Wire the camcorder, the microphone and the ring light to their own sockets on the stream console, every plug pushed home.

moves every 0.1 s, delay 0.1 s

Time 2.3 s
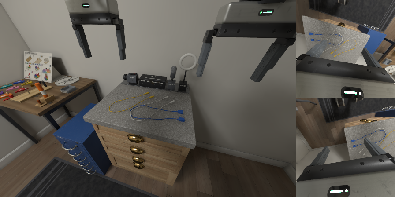C536 R545524303500600500403500525110e592482249 L465519328500600500403500525110e412481283 E514535

hold
E510501
E535503
E568506
E596508
E610509
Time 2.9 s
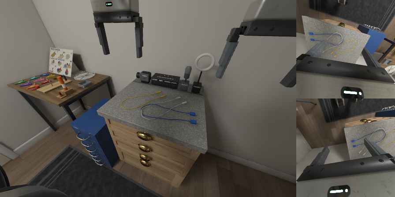C536 R558524293500600500409500541110e594482233 L483519333500600500409500541110e423481297 E524536

E605508
E581507
hold
hold
hold
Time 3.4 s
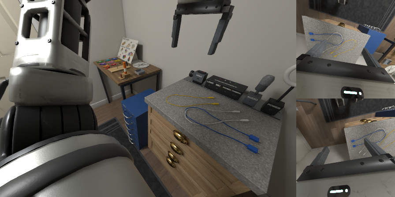C539 R582523260500600500436500577110e588481190 L532518328500600500436500577110e462480322 E549538

hold
hold
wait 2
B501500498
B503500489
B507500475
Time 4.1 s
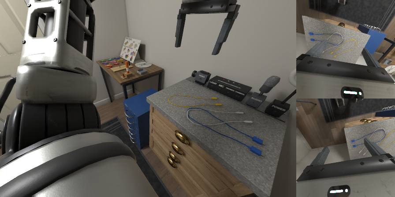C539 R582523259500600500437500578110e588481189 L533518328500600500437500578110e463480322 E550539

B511500460
L502500500 B514499448
R501500499 B517499439
L501500499 B519499432
B519499429
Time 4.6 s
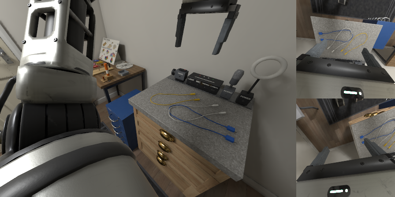C539 R582523259500600500437500578110e588481190 L533518328500600500437500578110e460480321 E550539

B519498429
R500500499 L500500499 B519499431
B517499437
B514499447
B511499459
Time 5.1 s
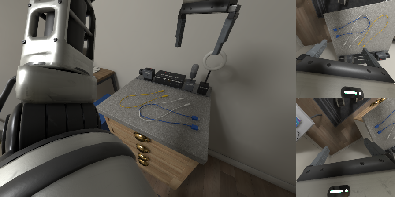C539 R582523259500600500437500578110e587481189 L533518328500600500437500578110e461480321 E550539

R499500500 B508500471
R499500501 L499500501 B504500486
R499500502 L498500501
hold
hold
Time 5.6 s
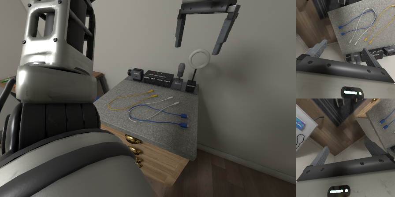C539 R582523259500600500437500578110e588481188 L533518328500600500437500578110e463480323 E550539

hold
L496509509501501499460e493511510
L491520519502502497460e485520517
L486530528503503495460
L483535533504503495460e473529519
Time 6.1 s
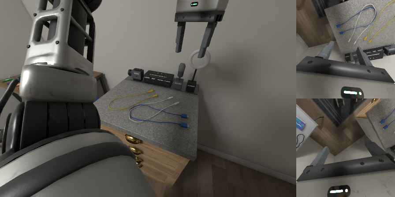C539 R582523259500600500437500578110e588481188 L531523333503600502438500579069e460484326 E550539

L482537535505503495468e472535519
L483538536505504494500e472535515
L483538537504504494500e472537512
L482537536504504494500e474538510
L482537536505504494500
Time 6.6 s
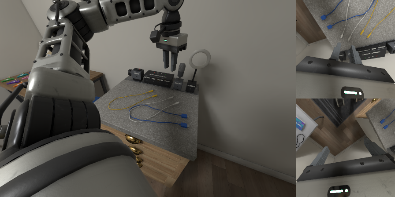C539 R582523259500600500437500578110e588481188 L520546355516598510445501583030e442507337 E550539

L482536537505503494500
L482536537504503494500
L482535538504504493500
L482535538504504493500
L481535537504503493500
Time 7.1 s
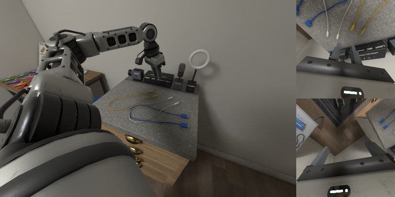C539 R582523259500600500437500578110e588481188 L511566375529595515451501587030e430523336 E550539

L482534536504503494500
L483532534504503494500
L489527523503502496500
L495521511502501498500
L499512503
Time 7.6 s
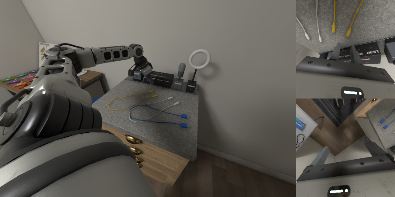C539 R582523259500600500437500578110e588481188 L504582390538591519455500589030e427529335 E550539

hold
L500500500
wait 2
L500511501500501500500
L500522501500502500500
L500524501500502500500e503505503
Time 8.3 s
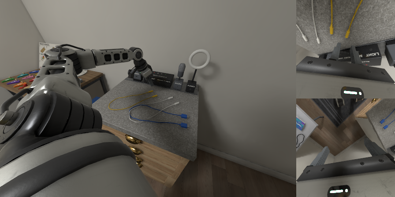C539 R582523259500600500437500578110e588481189 L504585390538591519455500590030e427529335 E550539

L501519501500502500500e503505503
L501511501
hold
hold
hold
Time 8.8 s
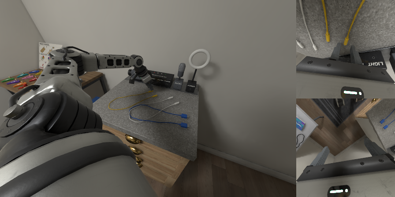C539 R582523259500600500437500578110e587481188 L504593391538591518458500591030e428530336 E550539

hold
L500507500
L501514500
L501515500
L501511500
L500507500
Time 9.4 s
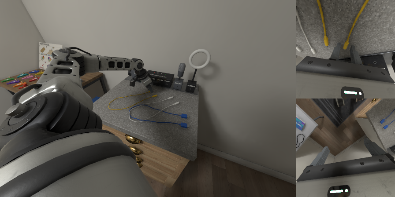C539 R582523259500600500437500578110e587481188 L504598391538591518458500591030e429531336 E550539

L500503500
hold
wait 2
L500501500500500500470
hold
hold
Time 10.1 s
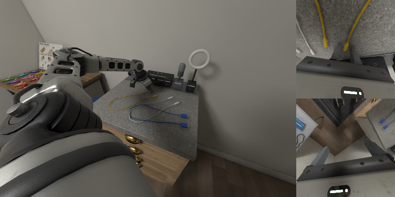C539 R582523259500600500437500578110e588481189 L504599391538591518458500591013e430531336 E550539

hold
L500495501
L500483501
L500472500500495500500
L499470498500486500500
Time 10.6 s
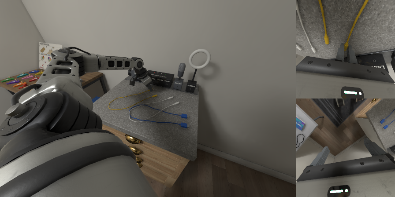C539 R582523259500600500437500578110e588481188 L504594391538591518457500590011e429530336 E550539

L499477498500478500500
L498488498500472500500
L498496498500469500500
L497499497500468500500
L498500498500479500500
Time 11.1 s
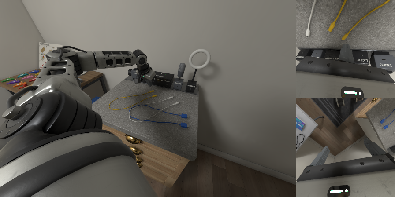C539 R582523259500600500437500578110e588481188 L503586390525591534421500561000e427530335 E550539

hold
L500500500
L500500500500500500530
hold
hold
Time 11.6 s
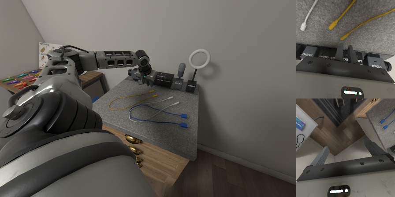C539 R582523259500600500437500578110e587481188 L503586389521591537413499550029e428530335 E550539

hold
hold
L501499500500504500500
L502497501500510500500
L503497501500517500500
L504498501500524500500
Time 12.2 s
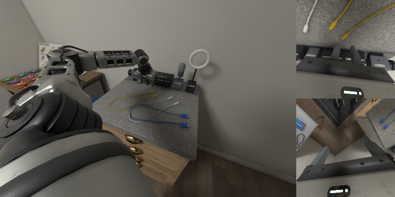C539 R582523259500600500437500578110e587481188 L503585390524591535419499559030e427530335 E550539

L505498501499528500500
L505498501500528500500
L504503500500522500500
L502510500500513500500
L501510500500506500500
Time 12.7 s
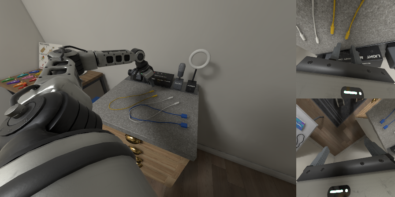C539 R582523259500600500437500578110e588481188 L506585390537591520452500588030e428530335 E550539

L500505500
hold
L500500500
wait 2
L500513501
L500525501500499500500
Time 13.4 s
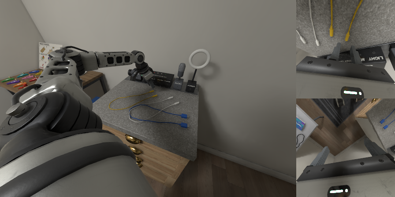C539 R582523259500600500437500578110e588481189 L506589390538591519455500589030e429531336 E550539

L500528501
L500522501
L500513501
L500505501
L500502500
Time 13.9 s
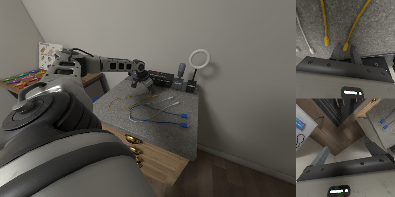C539 R582523259500600500437500578110e588481189 L506599391537591519454500589030e430532337 E550539

hold
hold
L500502500500500500470
hold
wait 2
L500496500
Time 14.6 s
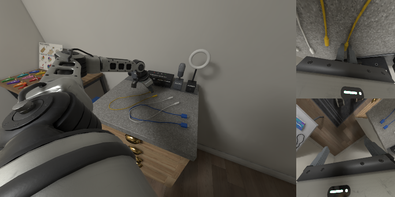C539 R582523259500600500437500578110e588481189 L506599391538591519454500589010e430532337 E550539

L500484500
L499473500500495500500
L497469499500486500500
L497476499500479500500
L496488498500473500500
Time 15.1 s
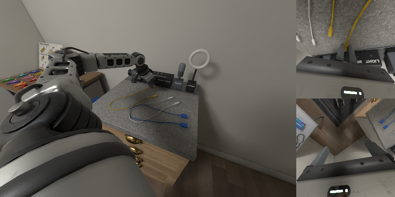C539 R582523259500600500437500578110e588481188 L505588390535591524443500582010e428531335 E550539

L495496498500470500500
L495498498500469500500
Re500500499 L498503505500475500500e510493505
L505511517500484500500
L508513522500492500500
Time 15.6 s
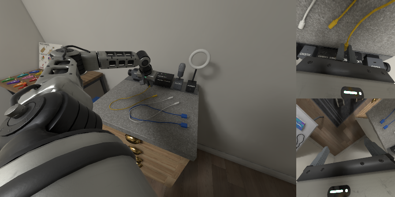C539 R582523259500600500437500578110e588481189 L503587392519591538411500545010e429530336 E550539

L507513517499497500500
L505507511
L502502505
hold
hold
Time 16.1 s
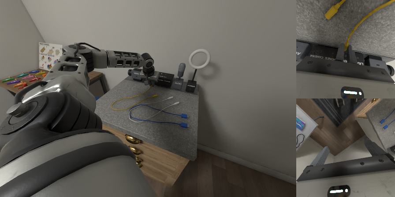C539 R582523259500600500437500578110e587481188 L506591398517591538409500540010e437528339 E550539

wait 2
L500500508
L499500515
L499500517
L500500516
L502500513
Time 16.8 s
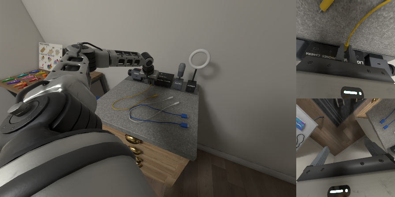C539 R582523259500600500437500578110e587481188 L506591403517591538409500541010e439528340 E550539

L504500510
L505499510
L505500511
L506500514
L506499514
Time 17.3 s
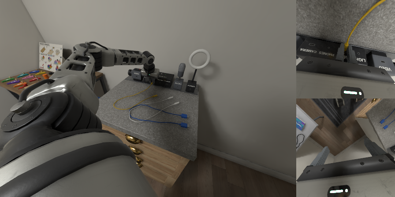C539 R582523259500600500437500578110e588481189 L508592409516591537409500541010e445527342 E550539

L506499514
hold
hold
hold
L502500505
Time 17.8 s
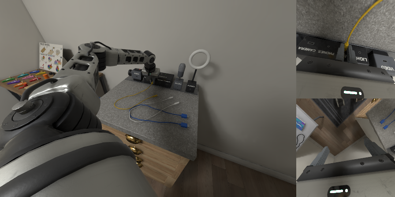C539 R582523259500600501437500578110e588481189 L508592411516592536409500540010e448527343 E550539

L500500501
L500500500
L500500499
hold
hold
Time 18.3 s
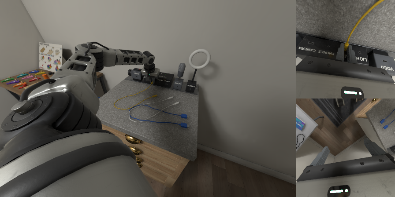C539 R582523259500600500437500578110e587481188 L508592410517591538409500540010e446528342 E550539

hold
hold
L500500499500500500520
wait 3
L499498499
L498488495
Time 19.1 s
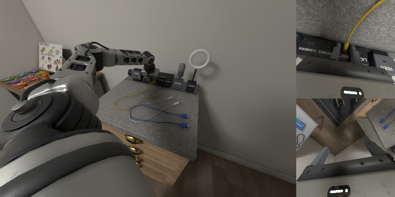C539 R582523259500600500437500578110e587481188 L508592410517591538409500540030e445528342 E550539

L496478488500501500500
L497475476500509500500
L500480465500518500500
L504491458500526500500
L507501456500530500500
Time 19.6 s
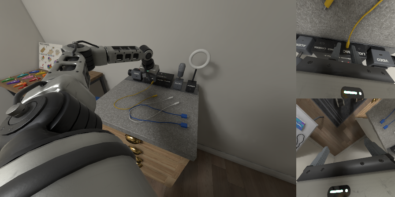C539 R582523259500600500437500578110e588481188 L507581398524591535417500556030e433528338 E550539

L508507456500531500500
L508508459499530500500
L505512470499521500500
L503514484500511500500
L501511494
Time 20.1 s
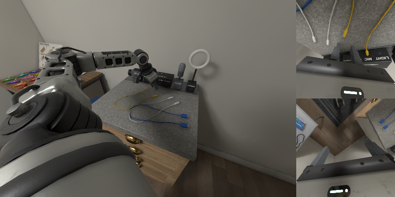C539 R582523259500600500437500578110e587481189 L510586378537591520453500588030e426531334 E550539

L500504499499501500500
hold
L500500500500500500500
hold
hold
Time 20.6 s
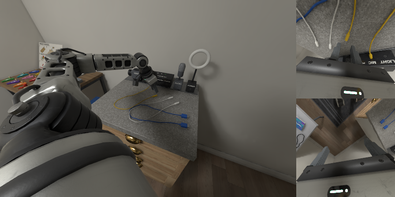C539 R582523259500600500437500578110e587481188 L510588377538591519455500589030e426531334 E550539

L500513501500501500500
L500525501500502500500
L500527501500502500500
L500522501500502500500
L500513501
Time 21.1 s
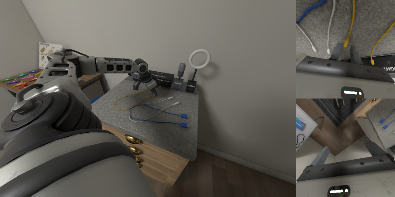C539 R582523259500600500437500578110e587481188 L510596377538591518457500590030e427532335 E550539

L500505500
L500502500
hold
hold
L500502500500500500470
hold
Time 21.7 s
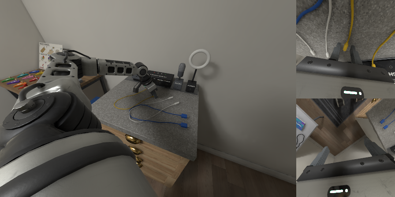C539 R582523259500600500437500578110e588481189 L510599377538591518458500591030e427532335 E550539

hold
hold
L501495500500499500500
L502483500
L511471500500494500500
L525469499500485500500
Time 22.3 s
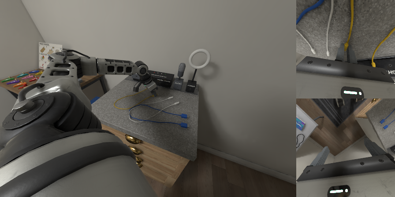C539 R582523259500600500437500578110e587481188 L511594377538591518457500590011e427532335 E550539

L539474499500476500500
L548483498500471500500
L551492498500469500500
L552500498500468500500e567486514
L546507504500473500500e563491508
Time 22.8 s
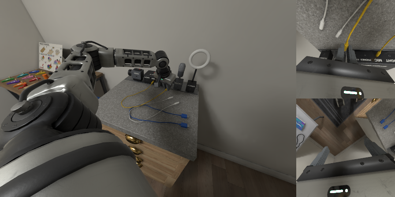C539 R582523259500600500437500578110e587481188 L534584376525591534420500560011e455525344 E550539

L534513515500483499500e549499503
L521516520500492499500
L511514519
L506508513
L502503506
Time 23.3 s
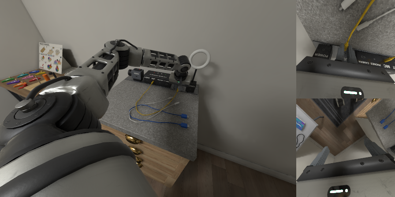C539 R582523259500600500437500578110e587481188 L548591383517591538408500540011e471526344 E550539

hold
hold
hold
hold
L497500506
L496500512
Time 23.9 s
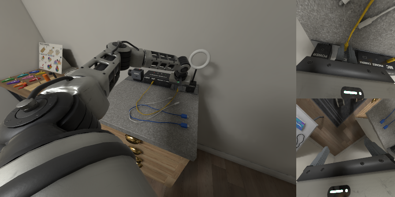C539 R582523259500600500437500578110e587481188 L548591385517591539408500540011e471527344 E550539

L498501512
L502500510
L504500510
L505500511
L506500513
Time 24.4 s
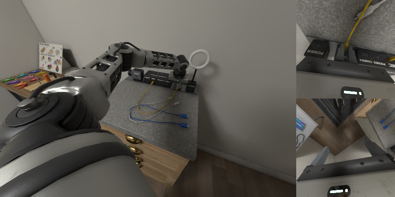C539 R582523259500600500437500578110e588481189 L549592390517591538408500540011e473528344 E550539

L506500514
L505500513
hold
hold
L502500505
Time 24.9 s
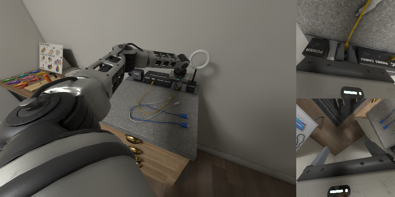C539 R582523259500600501437500578110e588481189 L550592392515592536408500540011e477529344 E550539

L500500501
L500500500
L500500499
hold
hold
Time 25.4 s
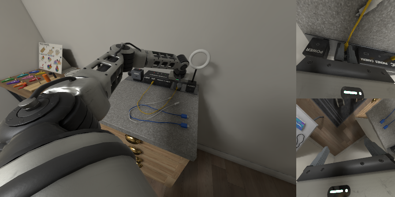C539 R582523259500600500437500578110e588481188 L549592391517591539408500540011e474528344 E550539

hold
L500500499500500500520
hold
hold
hold
L499493498
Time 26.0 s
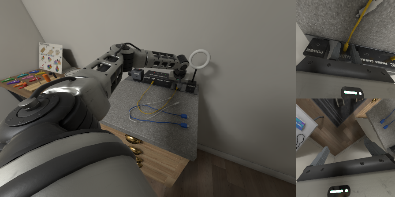C539 R582523259500600500437500578110e588481188 L549592391517591539408500540031e474528344 E550539

L497482493
L494476482500505500500e482486500
L492478469500514500500
L491486461500522500500
L492497458500528500500
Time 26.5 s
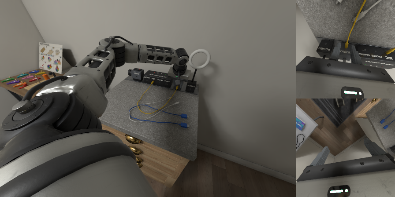C539 R582523259500600500437500578110e588481188 L546582379524590535418500557031e463523344 E550539

L494505457499531500500
L494507457499532500500
L494509464500526500500
L496513478500515500500
L499513490500507501500e499502500
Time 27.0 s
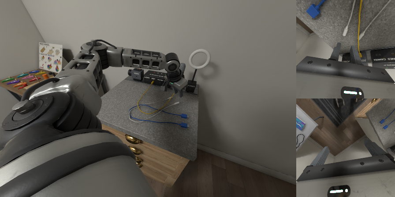C539 R582523259500600500437500578110e588481188 L543585360537590521452500588031e451526343 E550539

L500508497e501498500
hold
hold
hold
hold
L500513499500501500500
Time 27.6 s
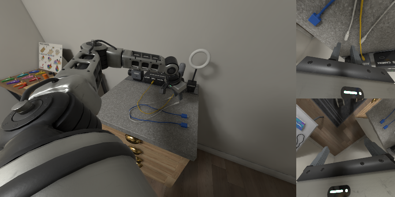C539 R582523259500600500437500578110e587481188 L543587359537591519455500589031e451526343 E550539

L499525499500502500500
L499527500499502500500
L499522500
L500513499
L500505499
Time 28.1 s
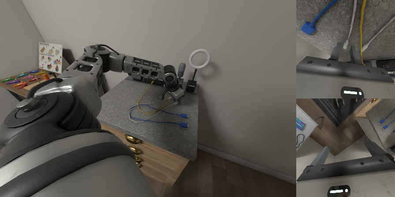C539 R582523259500600500437500578110e587481188 L542598359538591518457500590031e452530344 E550539

L500502500
hold
hold
L500502500500501500470
hold
L500502500500500500500
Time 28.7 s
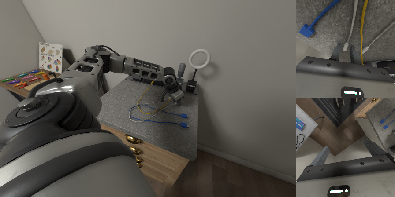C539 R582523259500600500437500578110e587481189 L542599358538591518458500591011e452530344 E550539

hold
L500496501
L501484501500499500500
L507472503500493500500
L517468507500484500500e520485502
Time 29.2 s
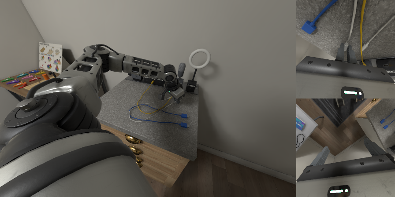C539 R582523259500600500437500578110e587481188 L543594359538591519456500590010e451529343 E550539

L527473512500476500500
L532482514500471500500
L533492514500469500500
L533500514500469500500
L530508518501475500500e549500492
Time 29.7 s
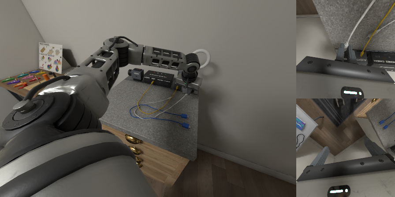C539 R582523259500600500437500578110e588481188 L558584365524591534419500558010e470523344 E550539

L524515524501484500500
L516516525500493499500
L509513520500498499500
L505507512
L502503505
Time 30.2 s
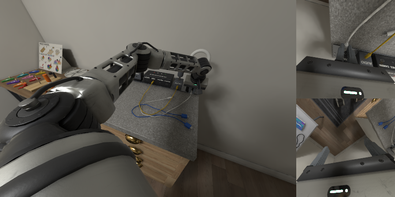C539 R582523259500600500437500578110e587481188 L568591376517591538408500540010e489527340 E550539

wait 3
L500500500
hold
hold
L498500506
L497500511
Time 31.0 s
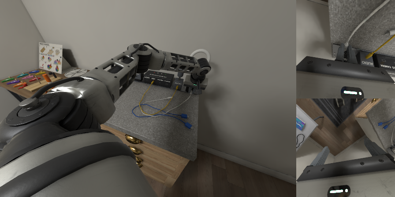C539 R582523259500600500437500578110e587481188 L568591377517591539408500540010e490528340 E550539

L498500512
L502500509
L504500509
L505500510
L505500514
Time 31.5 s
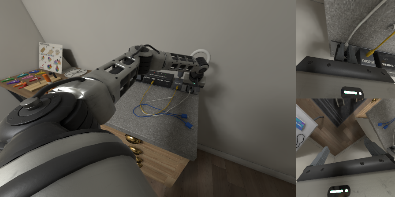C539 R582523259500600500437500578110e588481189 L568592381516591538408500540010e491529340 E550539

L505500514
L504500511
hold
hold
L502500506
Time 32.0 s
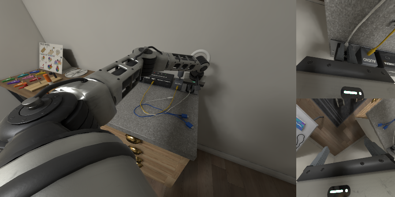C539 R582523259500600501437500578110e588481189 L569591384515592536408500540010e495530339 E550539

L500500501
L500500500
L500500499
hold
hold
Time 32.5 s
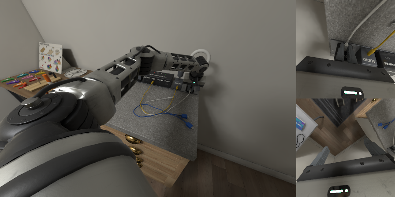C539 R582523259500600500437500578110e587481188 L569591383517591538408500540010e492530339 E550539

hold
hold
L500500499500500500520
hold
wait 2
L499498500
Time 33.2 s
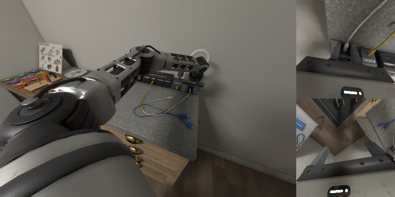C539 R582523259500600500437500578110e587481188 L569591383517591539408500540030e492529339 E550539

L497487495
L493477490500502500500e487485504
L483475487500511500500e470482508
L473481486500521500500
L467491489499529500500
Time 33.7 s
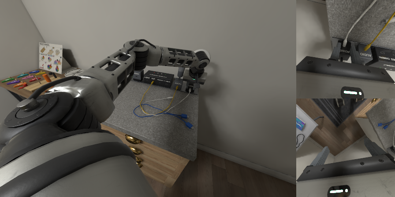C539 R582523259500600500437500578110e587481189 L565584379520591538411500546030e485524341 E550539

L465500492499533500500
L463505494500534500500
L463505493500533500500
L464504493500533500500
L466506494500531500500
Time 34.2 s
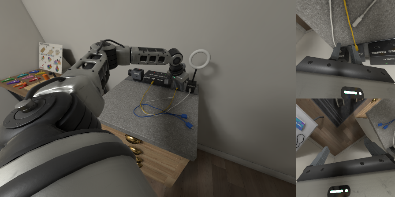C539 R582523259500600500437500578110e588481188 L544583374539591518457500590030e452528344 E550539

L475511496500522501500
L487513497500512501500
L495510498500505500500
L498504500500502500500
hold
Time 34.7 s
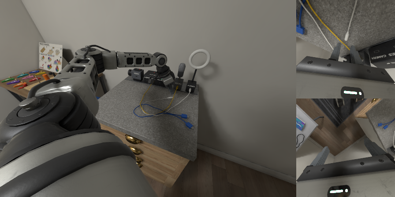C539 R582523259500600500437500578110e587481188 L535588372542591506485500599030e445531342 E550539

hold
hold
L501513500500499500500e502499500
L501525500500497500500
L501527500
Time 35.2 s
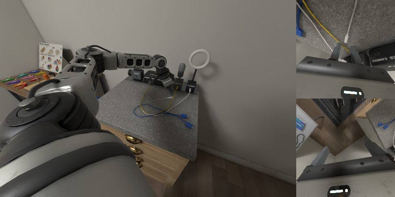C539 R582523259500600500437500578110e588481188 L535593372542591507483500599030e446531342 E550539

L500522500500498500500
L500513500
L500506500
hold
hold
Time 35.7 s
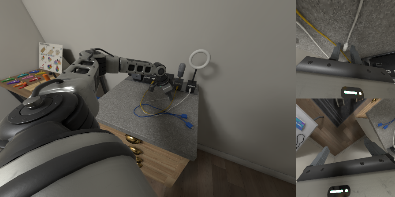C539 R582523259500600500437500578110e588481189 L535599373542591508481500598030e447533343 E550539

hold
L500502501500501500470
hold
L500502500500500500500
hold
L500495500
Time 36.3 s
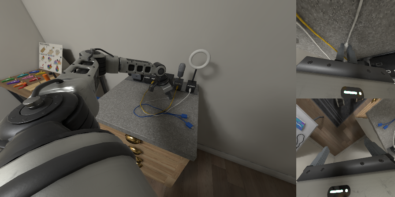C539 R582523259500600500437500578110e588481189 L535599373542590508482500598011e447533343 E550539

L499483501500499500500
L491472507500493500500
L476470515500484500500
L463476522500477500500
L455484526500472500500
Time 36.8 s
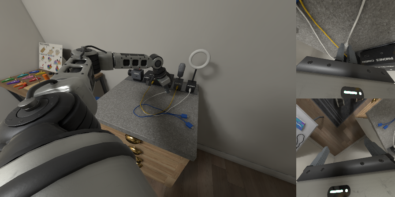C539 R582523259500600500437500578110e587481188 L528588377540591515466500594011e442531341 E550539

L452491529500469500500
L451495530500468500500
L450499529500468500500
L450503529500469500500
L461509530500474501500
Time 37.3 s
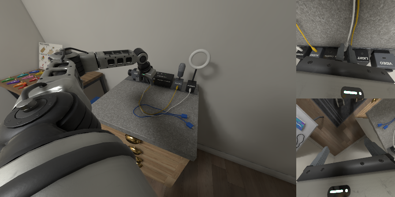C539 R582523259500600500437500578110e587481188 L502584393526590534420500560011e428532335 E550539

L481514532500483501500
L497516529500492500500
Re500500501 L504513522500497500500e518496509
L504507512
L503501505
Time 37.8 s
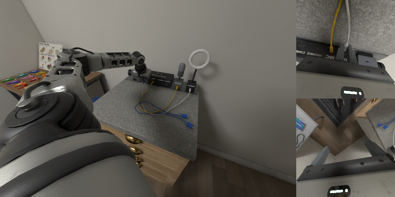C539 R582523259500600500437500578110e587481188 L495591407517591538408500540011e432532338 E550539

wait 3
L500500500
hold
hold
L498500506
L497500511
L499500512
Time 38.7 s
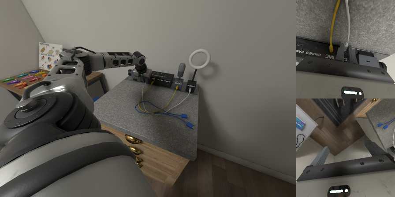C539 R582523259500600500437500578110e588481188 L495591409517591539408500540011e434531338 E550539

L502500510
L504500509
L505500509
L506500513
L506500513
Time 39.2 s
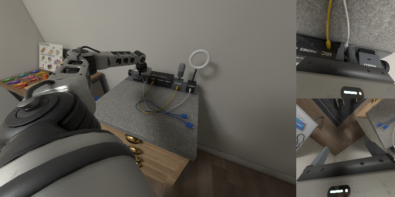C539 R582523259500600500437500578110e588481189 L496591414516591538408500540011e439531341 E550539

L504500510
L504500510
hold
hold
L502500505
L500500501
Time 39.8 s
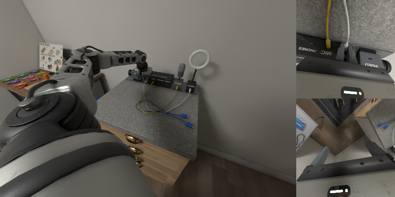C539 R582523259500600501437500578110e588481189 L496592415516592536408500540011e441531342 E550539

L500500500
L500500500
hold
hold
hold
L500499500501500500529
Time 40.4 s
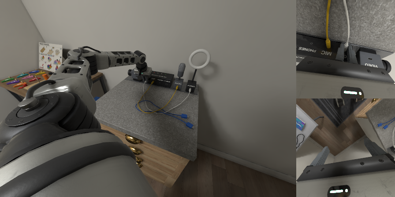C539 R582523259500600500437500578110e588481188 L496592415517591538408500540011e439531340 E550539

hold
hold
hold
L499495497
L497484492
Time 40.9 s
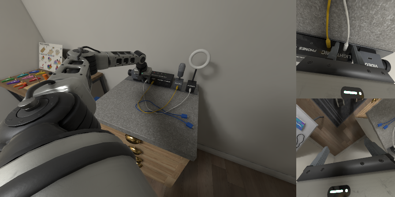C539 R582523259500600500437500578110e588481188 L496591414517590539408500540040e438531340 E550539

L499476483499503500500
L507475472499509500500
L517482463500516500500
L526493458500521500500
L531501456500523500500
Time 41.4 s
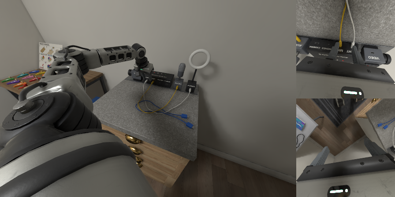C539 R582523259500600500437500578110e588481188 L500581400523590536417500555040e431530337 E550539

L533503456500524500500
L533503455499525500500
L532502455499525500500
L532502455499525500500e507496503
L532503455500524500500e511494504
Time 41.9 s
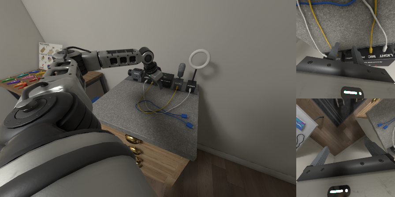C539 R582523259500600500437500578110e588481188 L517582376536591521450500586040e430531337 E550539

L532503455500524500500
L531502455499524500500
L531502454499525500500
L530503454500525500500
L530503456500524499500
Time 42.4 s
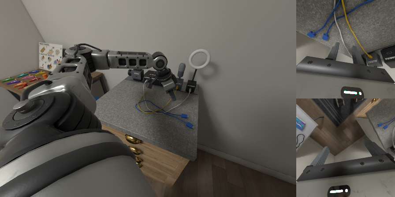C539 R582523259500600500437500578110e588481188 L536583348542591501499499600040e441529341 E550539

L529503457499523499500e529496508
L522506466500518500500e525496506
L513511480500511500500e516498503
L505511491e508501501
Le502501500
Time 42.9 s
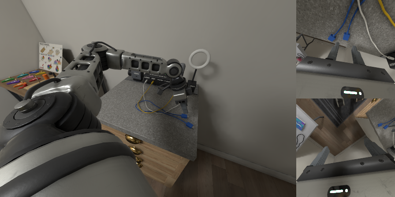C539 R582523259500600500437500578110e587480188 L545587333541591489526500596040e451527343 E550539

L500501500500500500500
hold
hold
L500500500
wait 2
L500512500500501500500
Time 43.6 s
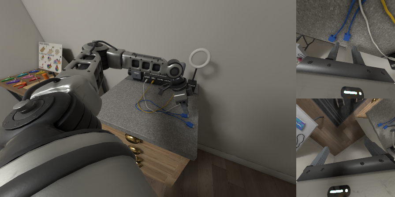C539 R582522259500600500437500578110e587481189 L545587333541591489526500596040e452527343 E550539

L500525500
L499528501500501500500
L499522501500501500500
L500513500
L500505500
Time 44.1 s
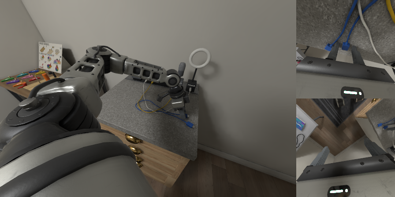C539 R582522259500600500437500578110e587481189 L545598333540591488528500596040e453530344 E550539

L500502500
hold
hold
L500502500500500500460
hold
hold
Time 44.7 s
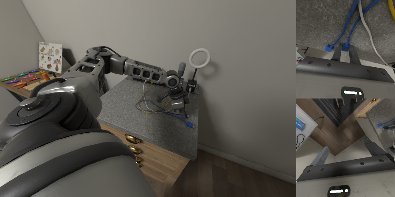C539 R582522259500600500437500578110e587481189 L545598333541591488528500596020e453531344 E550539

hold
L500496501
L500484501
L495472506500497500500
L485469515500492500500
L475476525500486500500
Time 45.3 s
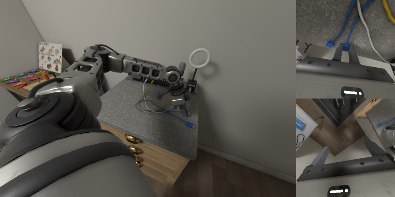C539 R582522259500600500437500578110e587481189 L544592334541591489526500596020e451529343 E550539

L467487533500481500500
L463494538500479500500
L462497539500479500500
L462497539500479501500
L461497539500478501500
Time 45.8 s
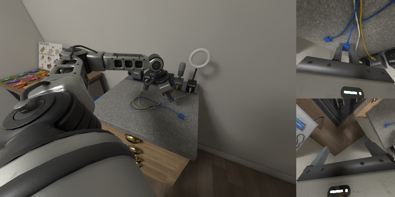C539 R582522259500600500437500578110e587481189 L527584352543590503493500600020e433530338 E550539

L461497539500478500500
L461497539500478500500
L461497539500479501500
L461498538500479501500
L460498538501478500500
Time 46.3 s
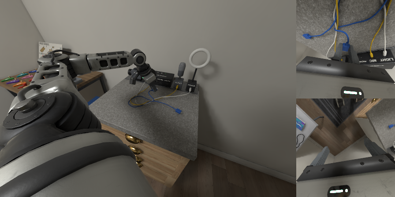C539 R582522259500600500437500578110e587481189 L504582376537591521450501587020e420533330 E550539

L460498538501478500500
L460498538500479500500
L460498539500479500500
L461498538500478500500
L461499538500478501500
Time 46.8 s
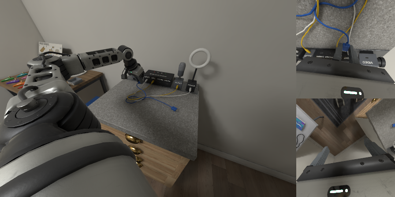C539 R582522259500600500437500578110e587481189 L482581397526591533420501559020e417533328 E550539

L471503537501483501500
L489510535501490500500
L501513530
Re500500501 L506512521500499501500e519495513
L505507512
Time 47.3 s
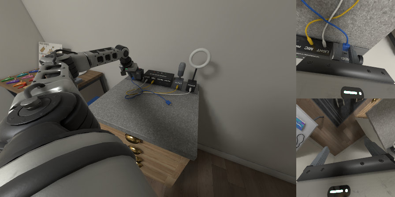C539 R582522259500600500437500578110e587481188 L473584414518591538409501541020e424533333 E550539

hold
hold
L500500500
hold
hold
L498500507
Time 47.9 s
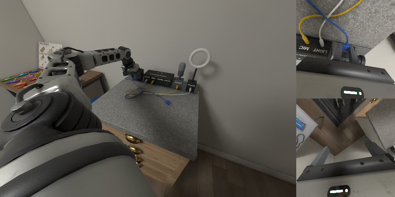C539 R582522259500600500437500578110e587481189 L475586417517591538409500540020e427531335 E550539

L497500513
L499500512501500500500
L502500510
L503500509
L505500510
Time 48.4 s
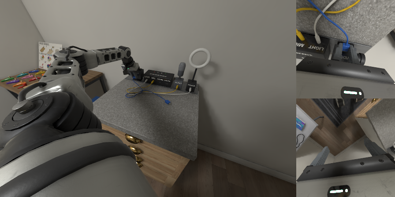C539 R582522259500600500437500578110e587481189 L474586422517591539408500540020e431531337 E550539

L506500513
L506500515
L505500512
hold
hold
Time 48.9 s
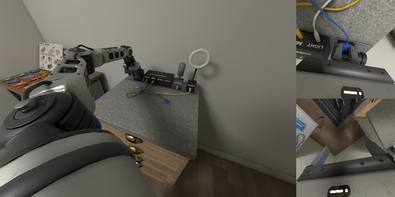C538 R582522259500600501437500578110e587481189 L476586425516592536408500540020e437530340 E550539

L502500506
L500500501
L500500500
L500499500
hold
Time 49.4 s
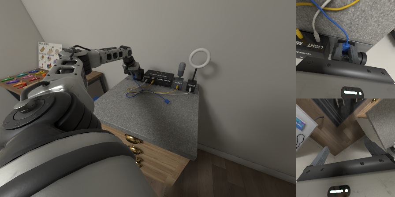C539 R582522259500600500437500578110e587481189 L475586423516591538408500540020e434531338 E550539

hold
hold
L500499500500500499520
hold
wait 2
L499496495
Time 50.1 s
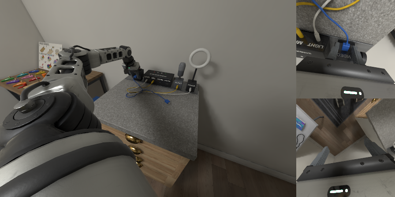C539 R582522259500600500437500578110e587481189 L475586424517591539408500540040e433531338 E550539

L497486487500502500500
L503482479500509500500
L515486473500520500500
L525494471500528501500
L529499471500531500500
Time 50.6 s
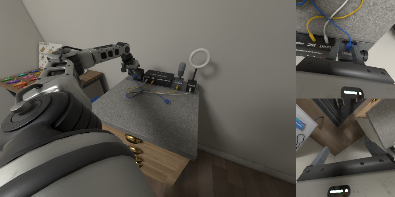C539 R582522259500600500437500578110e587481189 L477580415523591536415500553040e426531335 E550539

L530502472500532500500
L529502473500532500500
L530502472499532500500
L529502472499532500500
L529502472500532500500
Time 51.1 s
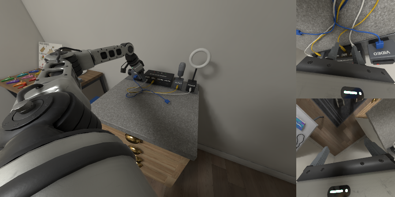C539 R582522259500600500437500578110e587481189 L493580400539591517460500592040e426531334 E550539

L528502471500532500500e513495506
L527502471500532500500e516495508
L527501472500532500500e518494508
L527502472500532500500
L527501472500532500500
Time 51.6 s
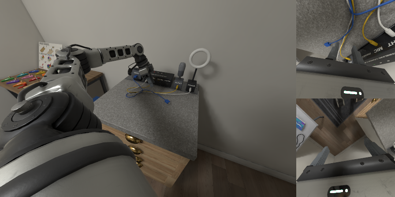C539 R582522259500600500437500578110e587481189 L510581382540591489526500597040e436529339 E550539

L526503472500532500500
L525502473500532500500
L524502473499532500500
L524502474500531500500
L520506480500524500500
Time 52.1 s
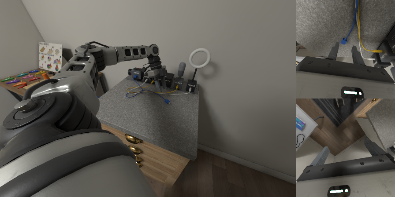C539 R582522259500600500437500578110e587481189 L523583367527591468576500565040e451528343 E550539

L512511487500515500500
L505511494500507499500
L501506498
L500501500500500500500
hold
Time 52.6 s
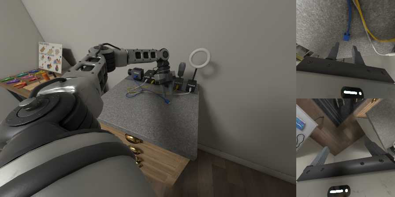C539 R582522259500600500437500578110e587481189 L528586362521591463588500548040e456529344 E550539

hold
hold
L500513500500498500500e500501500
L500525500500495500500e499503500
L500527500500495500500e498507500
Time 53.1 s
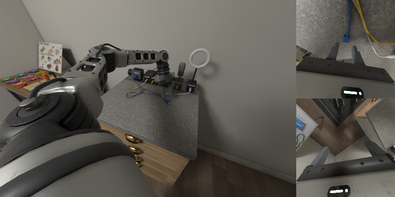C539 R582522259500600500437500578110e587481189 L528590362521591463587500550040e456530344 E550539

L499522500500496500500
L500514500
hold
L500502500
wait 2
L500502500500500500461
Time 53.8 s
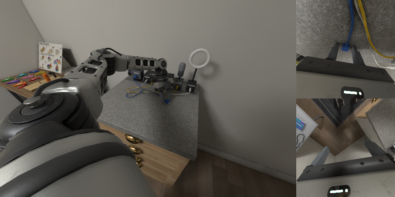C539 R582522259500600500437500578110e587481189 L528598362523591464584500554040e456533344 E550539

hold
hold
hold
L501496500
L501484500
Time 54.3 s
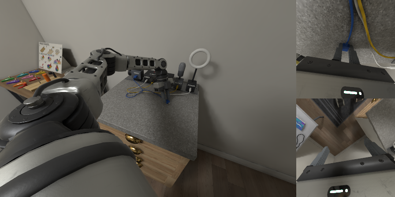C539 R582522259500600500437500578110e587481189 L528598362523591464584500554020e455532344 E550539

L501473501500495500500
L501470504500486500500
L501477507500477500500
L502489510500472500500
L502497511500469500500e484496496
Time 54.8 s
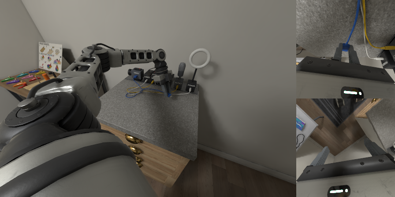C539 R582522259500600500437500578110e587481189 L529586365532591473564500577020e449529343 E550539

L502499511500468500500e485496496
L501499511500468500500e486498496
L500500511500469500500e487500496
L500500512500469499500e490500497
L500499512500468500500e494498498
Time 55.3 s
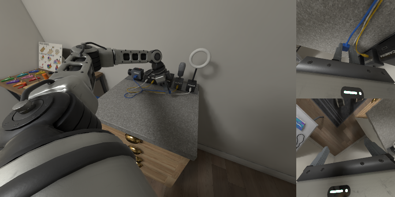C539 R582522259500600500437500578110e587481189 L529585370542591494516500599020e443528341 E550539

L500499511500468500500e495497498
L500499511500468500500
L499500511499468500500
L498500511499468500500
L498499511500468500500
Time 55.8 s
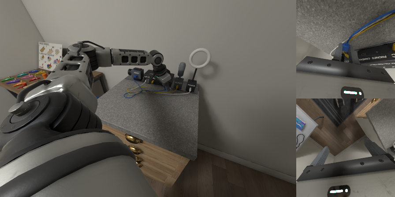C539 R582522259500600500437500578110e587481189 L529585377537591520452500588020e441527341 E550539

L498499510500468500500
L497500510500468500500
L497500510500468500500e514492503
L500503515500473500500
L506510523500483500500
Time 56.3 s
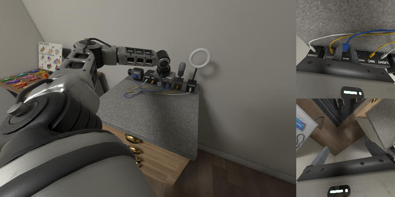C539 R582522259500600500437500578110e587481189 L528585382521591536414500551020e446525342 E550539

L508515525500491500500
L508512520
L505507512
hold
hold
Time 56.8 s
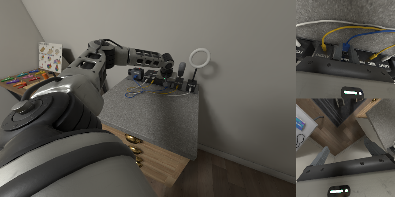C539 R582522259500600500437500578110e587481189 L531590392517591539409500540020e457525344 E550539

L500500500
hold
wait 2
L498500506499500500500
L497500512498500500500
L499500512
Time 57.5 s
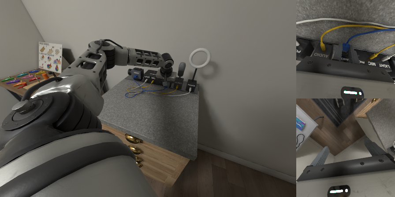C539 R582522259500600500437500578110e587481189 L530590394517591538409500540020e457526344 E550539

L502499510
L504499510
L504500511
L505501514501499500500
L506501516
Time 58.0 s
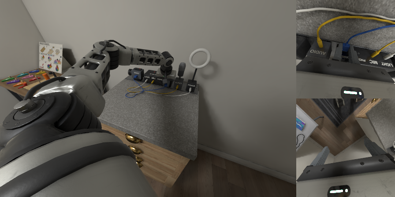C539 R582522259500600500437500578110e587481189 L531590398516592536409500541020e460526345 E550539

hold
L504500512
hold
hold
L502500506
L500500502
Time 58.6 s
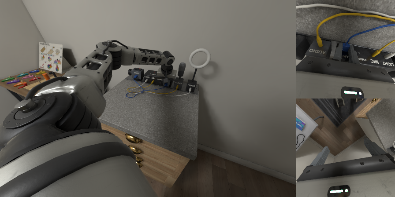C538 R582522259500600501437500578110e588481189 L532590399515593535408500540020e463527345 E550539

L500500500
hold
L500499500
hold
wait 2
L500499499500500500530
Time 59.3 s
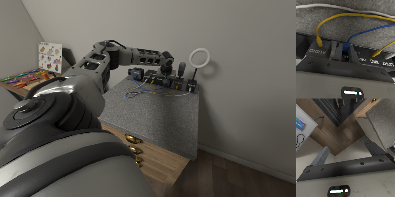C539 R582522259500600500437500578110e587481189 L531590399516591537408500540020e460526344 E550539

hold
hold
hold
L499499500
L498490495
L496479489e489489498
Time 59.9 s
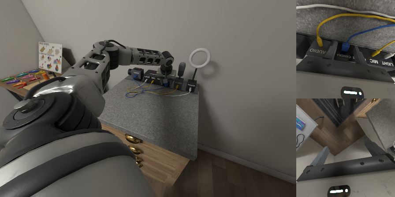C539 R582522259500600500437500578110e587481189 L531588398516591537408500540050e459526344 E550539

L492471481
L488468473
L485470466
L484474461
L483477460
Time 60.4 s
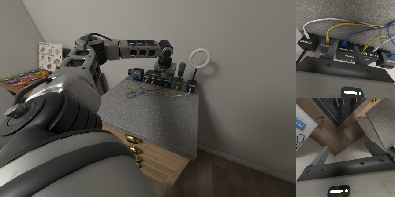C539 R582522259500600500437500578110e587481189 L525574385516591537408500540050e449522342 E550539

L484480462
L488485471
L492490481
L496495490
hold
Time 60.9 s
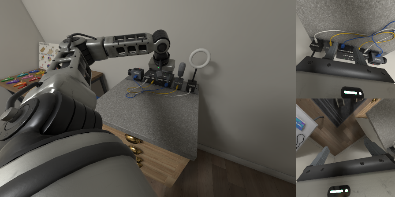C539 R582522259500600500437500578110e587481189 L519565369516591538408500540050e439522339 E550539

hold
hold
hold
hold
hold
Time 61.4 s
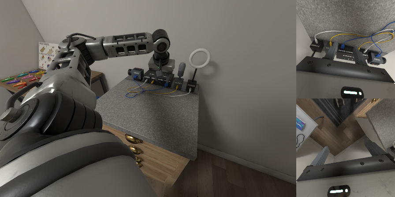C539 R582522259500600500437500578110e587481189 L518565369516591537408500540050e438522339 E550539

hold
hold
hold
hold
hold
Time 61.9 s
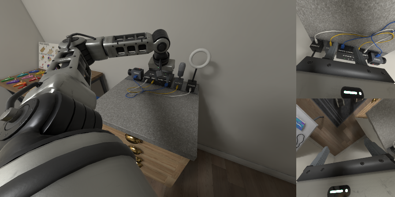C539 R582522259500600500437500578110e587481189 L518566369516591537408500540050e438522339 E550539

done
